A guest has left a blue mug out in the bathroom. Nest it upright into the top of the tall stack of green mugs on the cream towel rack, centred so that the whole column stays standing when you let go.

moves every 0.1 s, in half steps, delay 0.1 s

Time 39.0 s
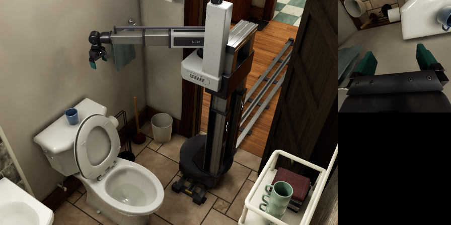C542 R392810708500600500444500417094e417761708

hold
R496500499501492501500
R489500494506480506500
R482500490509466508500
R476498485514454511500
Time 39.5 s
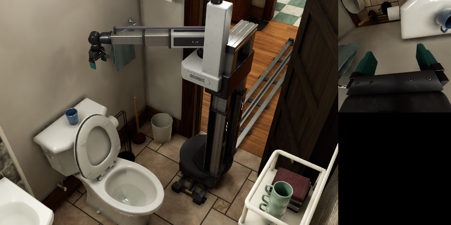C542 R391810708498600502451501413094e417761708

R470496482517444514500
R464494479521434515500
R462492476526428514500
R460490472527426512500
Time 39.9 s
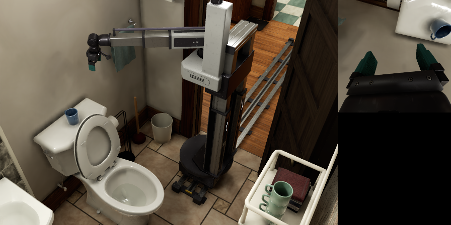C542 R386809705489599509480507402094e417761701

R461488471528428511500
R463486469530428510500
R463484469533430510500
R463484466534430508500
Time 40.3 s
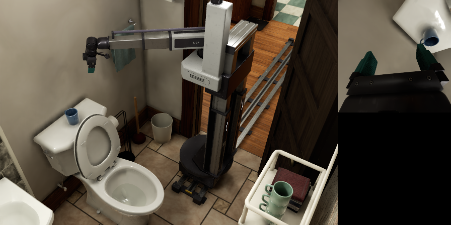C542 R378807699473594520531528409094e416761693

R464482465537430508500
R466480464538430507500
R467478459541432507500
R467476459542432505500
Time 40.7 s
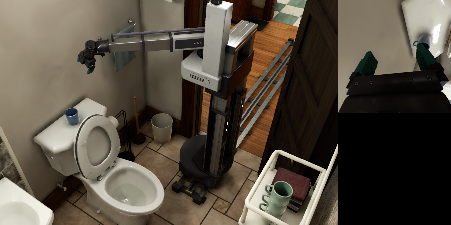C542 R371804693458587526565548441094e416761685

R468476455544434504500
R470474456545434502500
R471474452547436504500
R473472451550438504500
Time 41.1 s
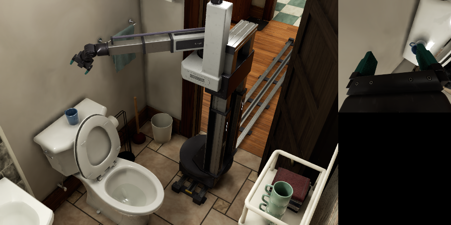C542 R365799684445578528579560489094e417761676

R474472449550440504500
R474472447551440502500
R477470447552442504500
R478470442554442505500
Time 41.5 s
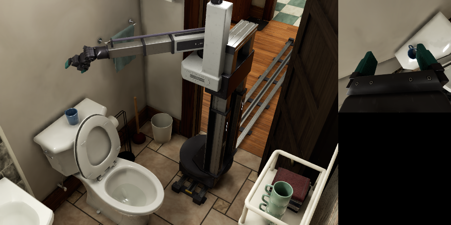C542 R360794675432568528573556540094e417761668

R481470439557444505500
R482470438558444506500
R485470438558448506500
R488472441555452506500
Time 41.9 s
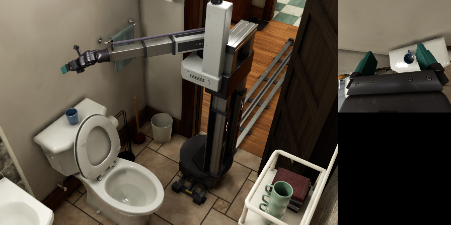C542 R357789663421556524548535580094e419761660

R491472446548458505500
R494476455541466504500
R494482466531474505500
R495488473523482505500
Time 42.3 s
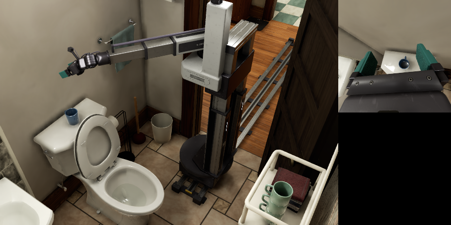C542 R355784653414547518524508597094e420761654

R498494484514490503500
hold
hold
hold
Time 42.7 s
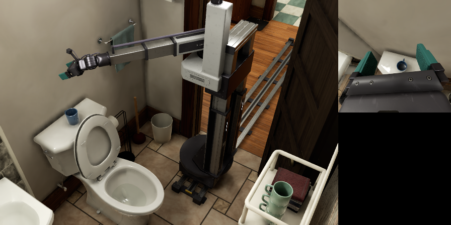C542 R355783651412544516518499598094e421761651

hold
R500504500
R500512500e500512500
R500522500e500522500
R500532500e500532500
R500540500e499540501
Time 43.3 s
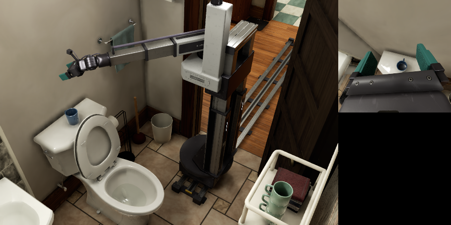C542 R355785651412544516518500598094e421763651

R500550500e499546501
R500558500e499550501
R500564500e496552501
R500564500e496552501
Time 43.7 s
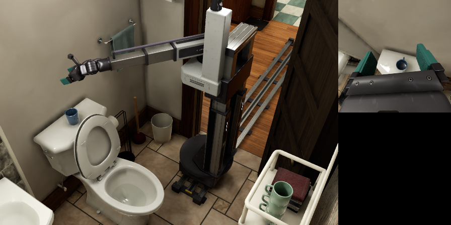C542 R355793651412545516518500598094e421772651

R500560500e499552501
R500560500e499552501
R500558500e499552501
R500556500e500552500
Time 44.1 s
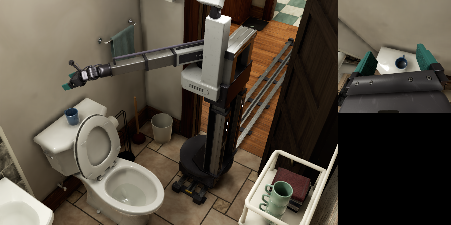C542 R355804651413546516518500598094e421782652

R500556500e500552500
R500558500e500552500
R500558500e499552501
R500558500e499552501
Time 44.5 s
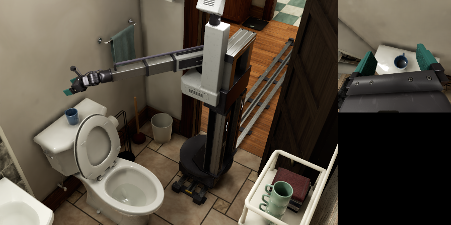C542 R355814651413546516518500598094e421792652

R500558500e499552501
R500558500e499550501
R500558500e500550500
R500556500e500552500
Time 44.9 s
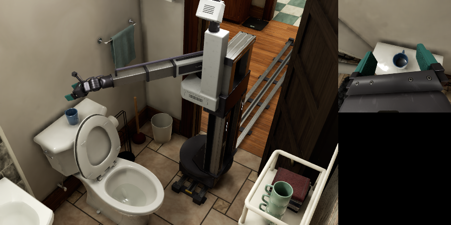C542 R355823651413546516518500598094e421802652

R500560500e499552501
R500558500e499552501
R500560500e499550501
R500556500e500552500
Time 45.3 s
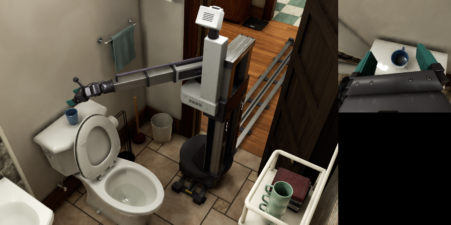C542 R355834651413546516518500598094e421812652

R500558500e500552500
R500558500e500552500
R500556500e500552500
R500558500e500550500
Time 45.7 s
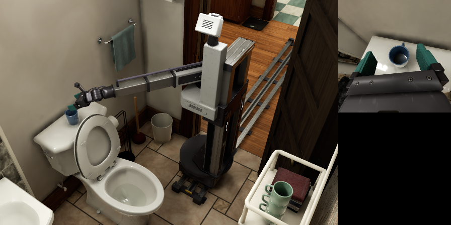C542 R355844651413546516518500598094e421822652

R500558500e500552500
R500554500e500552500
R500544500e503552500
R500534500e503540500
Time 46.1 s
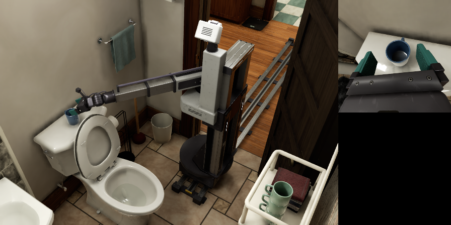C542 R355854651413546516518500598094e421832652

R500522500e501526501
R500510500e500512500
hold
hold
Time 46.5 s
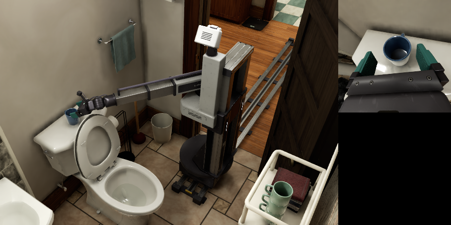C542 R355859651412544516518500598094e421837652

R492512506497500492500
R480528512497500483500
R468542513495500473500
R463548509494498466500
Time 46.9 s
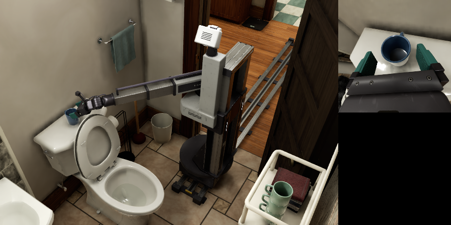C542 R352862652415550516518500598094e418837653

R466544506493500468500
R472536506494500472500
R480526503497500480500
R487518502498500487500
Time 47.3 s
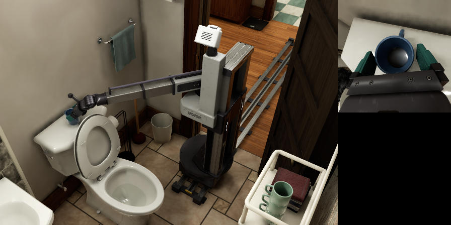C542 R346869653426566513518500598094e407837654

R494510500499500493500
hold
hold
R500500500500500500468
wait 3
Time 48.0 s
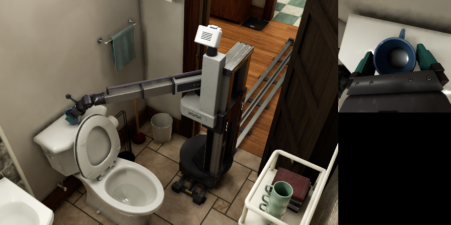C542 R345871653429570513518500598094e403837655

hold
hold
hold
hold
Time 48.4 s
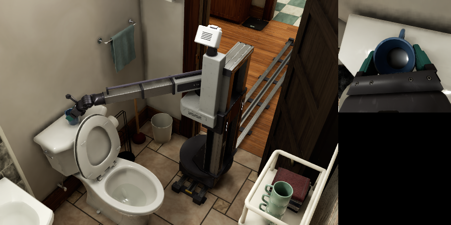C542 R345871653429570513518500598078e403837655

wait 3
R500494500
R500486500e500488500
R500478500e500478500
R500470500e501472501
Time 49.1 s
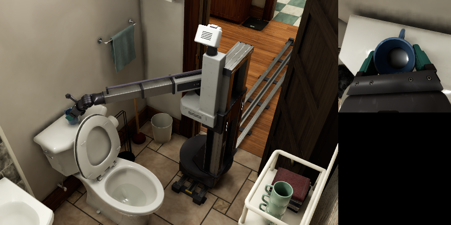C542 R345870653430570513518500598078e403836655

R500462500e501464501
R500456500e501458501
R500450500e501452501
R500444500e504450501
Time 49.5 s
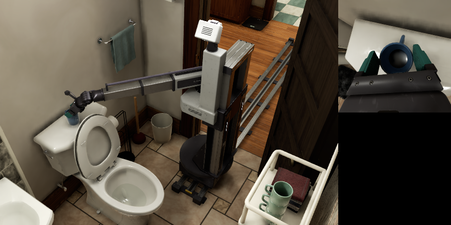C542 R345863653429570513518500598079e403830655

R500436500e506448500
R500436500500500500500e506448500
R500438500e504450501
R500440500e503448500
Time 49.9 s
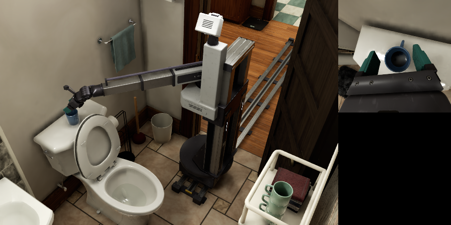C542 R345852653428568513518500598078e404820655

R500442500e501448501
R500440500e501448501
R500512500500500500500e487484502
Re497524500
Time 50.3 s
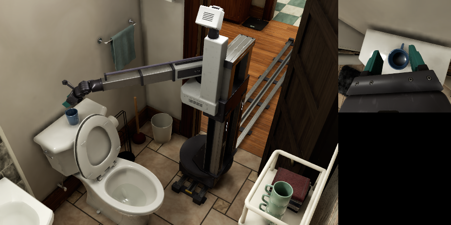C542 R345842653428568513518500598062e404810655

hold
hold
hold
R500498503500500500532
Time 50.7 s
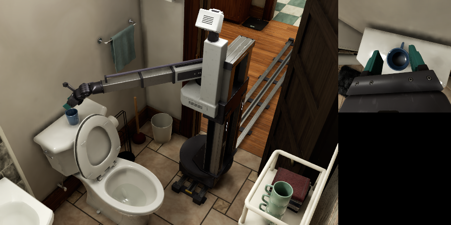C542 R345847653428568513518500598062e404814655

hold
hold
hold
hold
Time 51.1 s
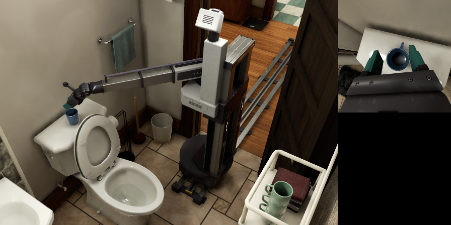C542 R345847654428568513518500598067e404814655

hold
hold
hold
hold
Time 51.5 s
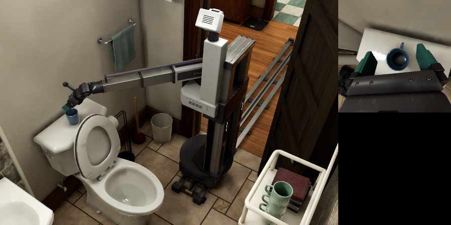C542 R345847654428568513518500598094e404814655

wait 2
R500502500
R500514500e500514500
R500532500e500532500
R500550500e497546500
R500562500e496552501
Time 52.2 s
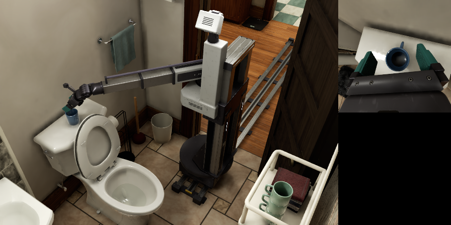C542 R345850654428568513518500598094e404816655

R500564500e494552500
R500564500e494552500
R500560500e497552500
R500560500e499552501
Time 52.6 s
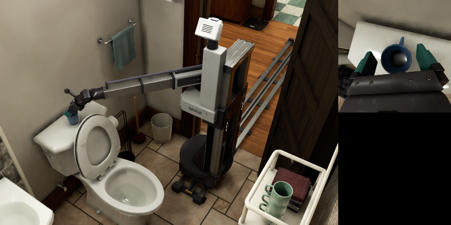C542 R345862654429570513518500598094e403826655

R500558500e500552500
R500550500e503550500
R500534500e504538499
hold
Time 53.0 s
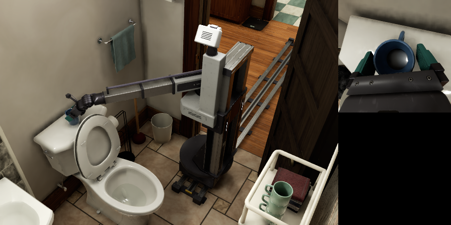C542 R345871654428569513518500598094e403836655

hold
hold
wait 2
R500500500500500500468
hold
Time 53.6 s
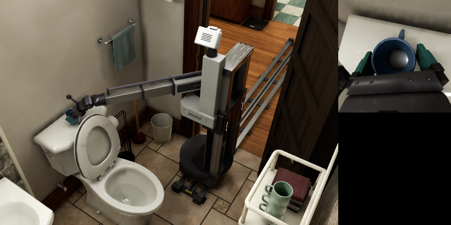C542 R345872654428568513518500598094e404839655

hold
hold
hold
hold
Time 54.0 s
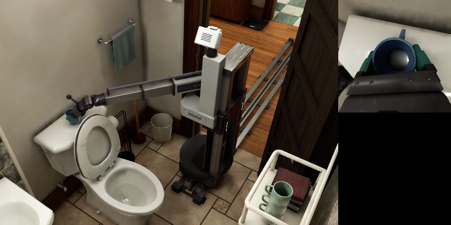C542 R345872654428568513518500598078e404839655

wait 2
R500498500
R500494500
R500488500e500488500
R500478500e500480500
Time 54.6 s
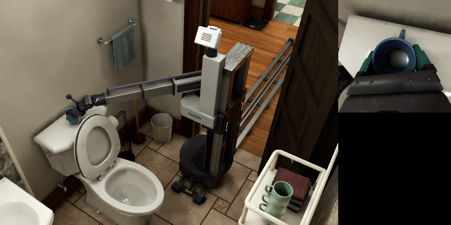C542 R345872654428568513518500598078e404838655

R500470500e500472500
R500462500e500464500
R501456501e503458500
R501448501e503452500
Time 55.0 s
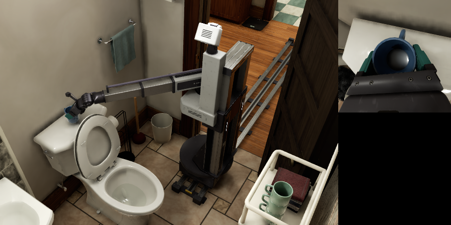C542 R345866654428568513518500598078e404834655

R501442501e504450499
R500436500e504448499
R501436499e504448499
R501434499e504448499
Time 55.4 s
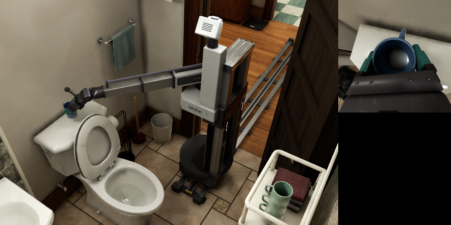C542 R345856654427567513518500598078e404824655

R500440500e501450499
R500438500e501448499
R500440500e500448500
R500440500e501448499
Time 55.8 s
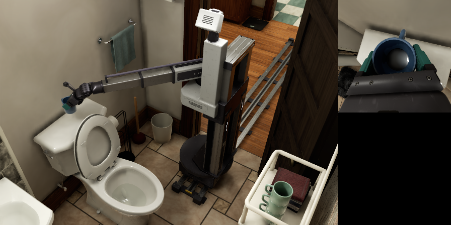C542 R345846654427567513518500598078e404814655

R500438500e501448499
R500438500e503448500
R501436499e503448500
R500440500e500448500
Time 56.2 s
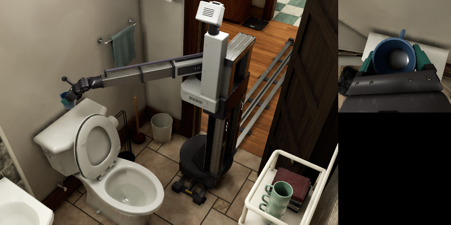C542 R345835654427567513518500598078e404804655

R500442500e500450500
R501440501e501448501
R503438500e503448500
R500436500e503448500
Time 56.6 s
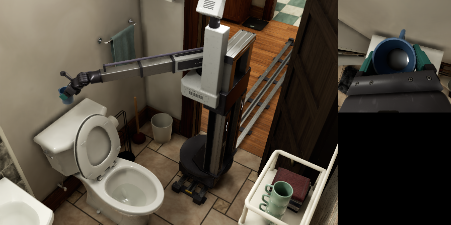C542 R345826654427567513518500598078e404794655

R500440500e500448500
R500440500e500448500
R501440501e503448500
R500440500e501450499
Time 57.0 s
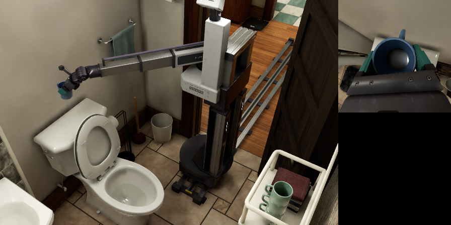C542 R345817654427567513518500598078e404784655

R500440500e501450499
R500440500e501450499
R501440499e503448500
R501438499e503448500
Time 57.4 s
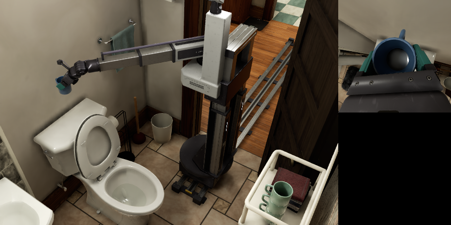C542 R345806654427567513518500598078e404774655

R500440500e501448499
R501440501e501448501
R501440501e501448501
R501438501e503448500
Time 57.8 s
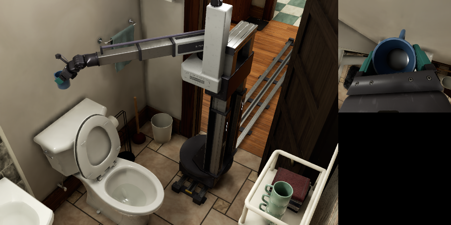C542 R345796654427567513518500598078e404764655

R500438500e501448499
R500440500e501448499
R500440500e501448499
R501440499e501448499
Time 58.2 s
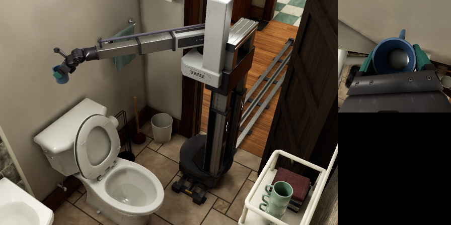C542 R345786654427567513518500598078e404754655

R500444500e500448500
R500450500e497450500
R500460500e497456500
R503470500e500468500
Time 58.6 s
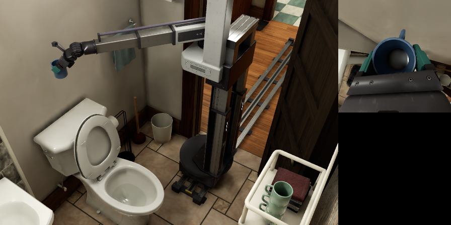C542 R345777654427568513518500598078e404744655

R503480500e500482500
R500488500
hold
hold
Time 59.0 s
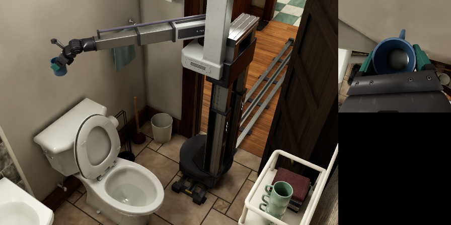C542 R345773654428568513518500598078e404739655

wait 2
B500500502
B500500507
B500500515
B500500524
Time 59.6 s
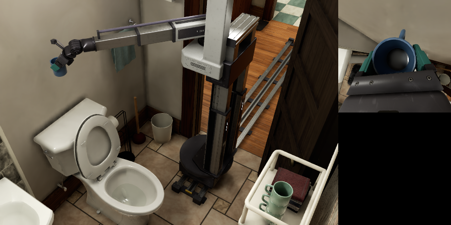C542 R345773652428568513517500599078e404739654

B500500533
B500500542
B500500549
B500500556
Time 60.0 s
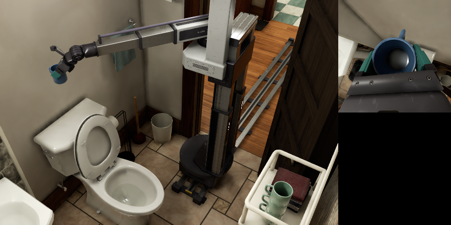C542 R350773632427568506509500600078e409739638

B500500563
B500500569
B500500575
B500500579
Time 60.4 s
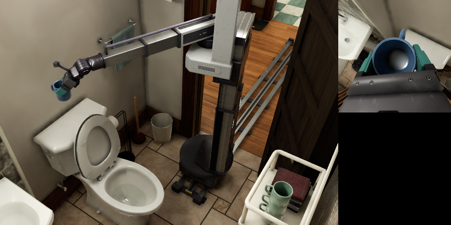C542 R366773592427568493491500600078e422739609

B500500581
R501498501 B500500584
B500500587
B500500588
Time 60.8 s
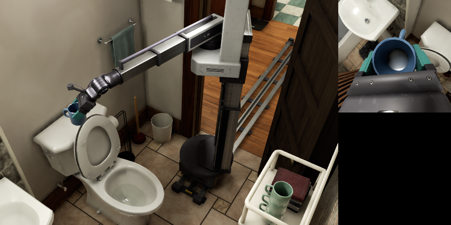C542 R396773546431568477468500595078e447739575

B500500587
B500500587
B500500584
B500500582
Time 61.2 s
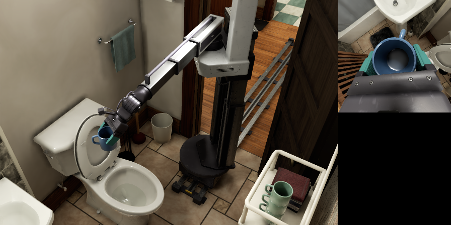C542 R440773505439568460446500584078e482739546

B500500578
B500500574
B500500568
B500500562
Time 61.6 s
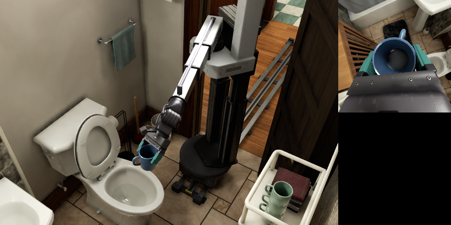C542 R482773481448568449430500572078e519739528

B500500555
B500500547
B500500540
B500500531
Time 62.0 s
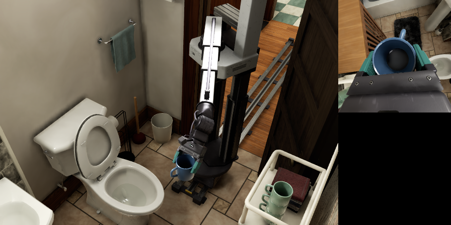C542 R524773467458568440418500557078e548739521

B500500522
B500500513
hold
hold
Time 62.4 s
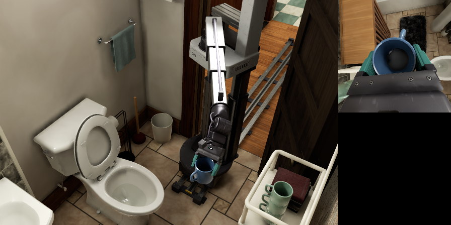C542 R541773464462568437414500551078e561739519

hold
hold
hold
R518498504500498500500
R540498508500494500500
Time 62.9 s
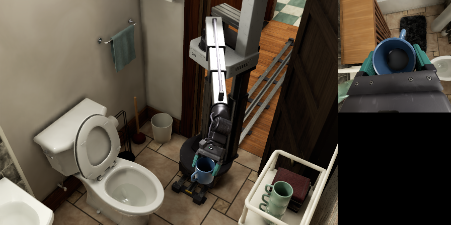C542 R541773464463568437414500551078e560739519

R565498513500490500500
R581498515500488500500
R594498519500486500500
R604500523500484500500
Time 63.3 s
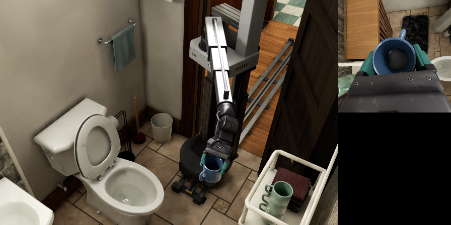C542 R551772465466568435412500547078e568739522

R606500528500484500500
R609500531500484500500
R609500534500484500500
R605500536500484500500
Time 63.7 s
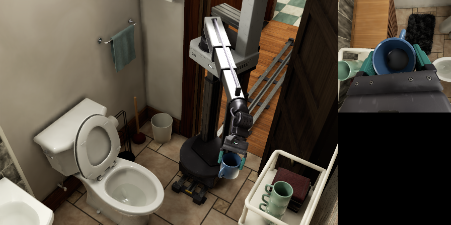C542 R571772470472568432407500538078e582739528

R601500537500484500500
R598500537500484500500
R587500534500484500500
R571500530500488500500
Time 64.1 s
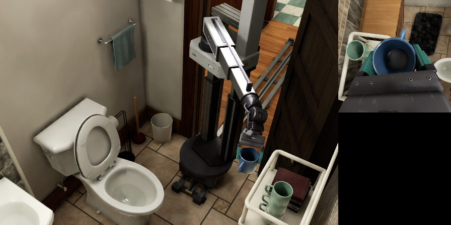C542 R588772476478568430404500529078e596739536

R550500523501490499500
R534500517
R518498510500496500500
hold
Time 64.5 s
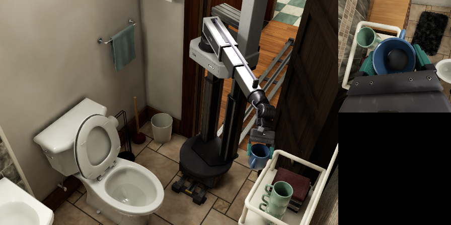C542 R600773481484568429402500522078e603739541

R501498501
hold
hold
R513500481
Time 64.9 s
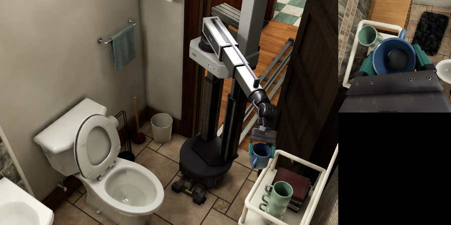C542 R602772482485568428402500521078e604739542

R524498462
R537500439
R547500429
R551500422499500499500
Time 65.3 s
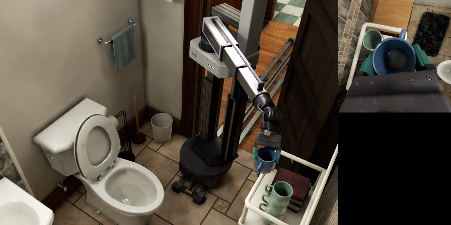C542 R607772474484569429402499521078e607739535

R554500419
R550500423
R544500432
R536498446
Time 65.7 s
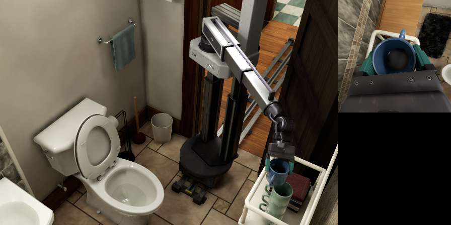C542 R616773459485568429402500521078e616739520

R531498457
R519498471
R513498481
hold
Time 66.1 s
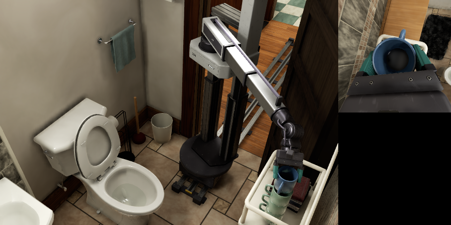C542 R622773452485568428402500521078e622739511

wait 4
R500500500
hold
R500502500
R500504500
R500506500
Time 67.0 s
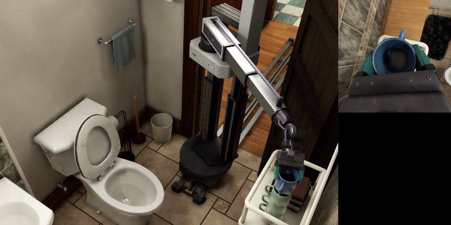C542 R622773451485568428402500521078e622739510

R500508500
R501510501
R500510503
R500510503
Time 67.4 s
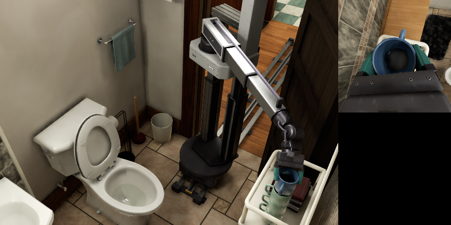C542 R622774451485568428402500521078e623741510

R499510501
R500510500
R500510500
R500508500
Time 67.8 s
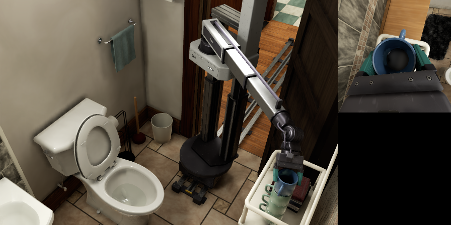C542 R622776451485568428402500521078e622743510

R500498500e500498500
hold
hold
hold
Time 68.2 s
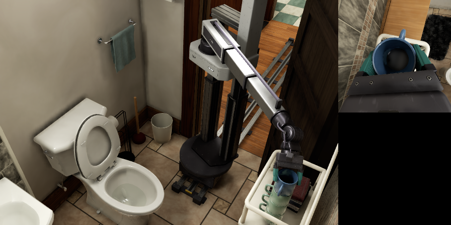C542 R622776451485568428402500521078e623743510

hold
R500502500500500500516
hold
R500502500
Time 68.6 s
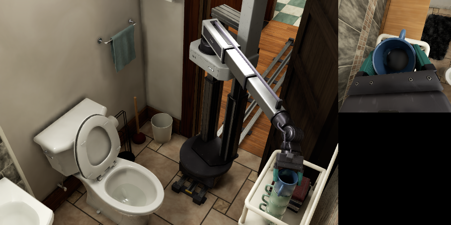C542 R622776451485568428402500521078e623743510

hold
hold
hold
R501496504
R503492514496500501500
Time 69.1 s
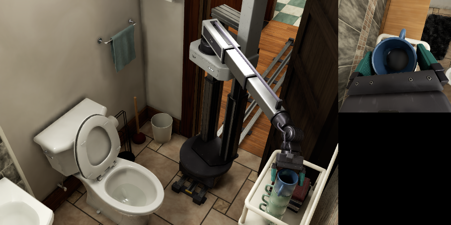C542 R622776451485568428402500521094e623743510

R506486528490500502500
R509480545483500503500
R512474559479500504500
R516466572475500506500
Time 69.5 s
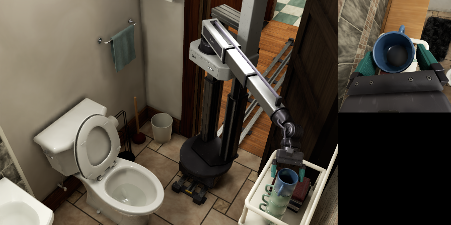C542 R623774456484564425402500521094e623743516

R518460579472500506500
R516460578472500506500
R515464568476500505500
R513470555482500504500
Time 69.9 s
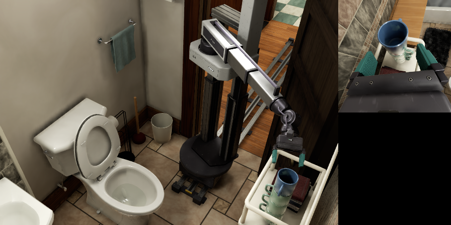C542 R626767470482550415402500521094e626743535

R509478539486500503500
R506486523
R501494507
hold
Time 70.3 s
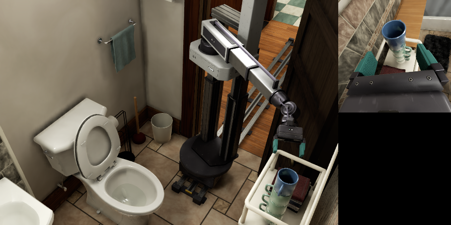C542 R628763478481541411402500521094e628743545

hold
hold
hold
hold
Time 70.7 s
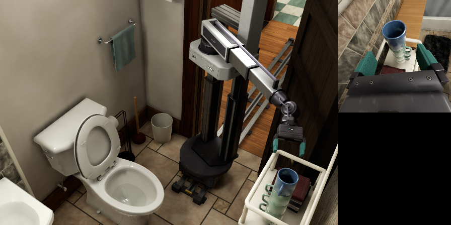C542 R628763478481541411402500521094e628743545

hold
hold
hold
hold
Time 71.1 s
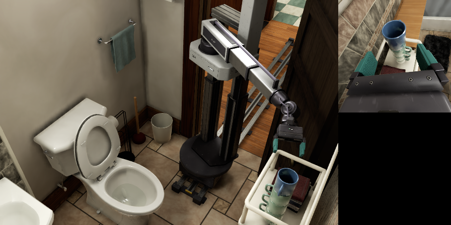C542 R628763478481541411402500521094e628743545

hold
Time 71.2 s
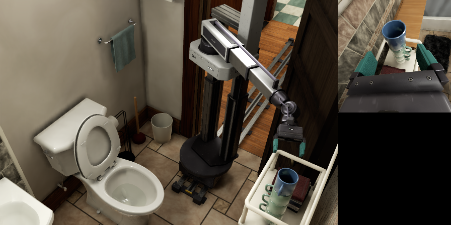C542 R628763478481541411402500521094e628743545

hold
hold
hold
hold
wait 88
done
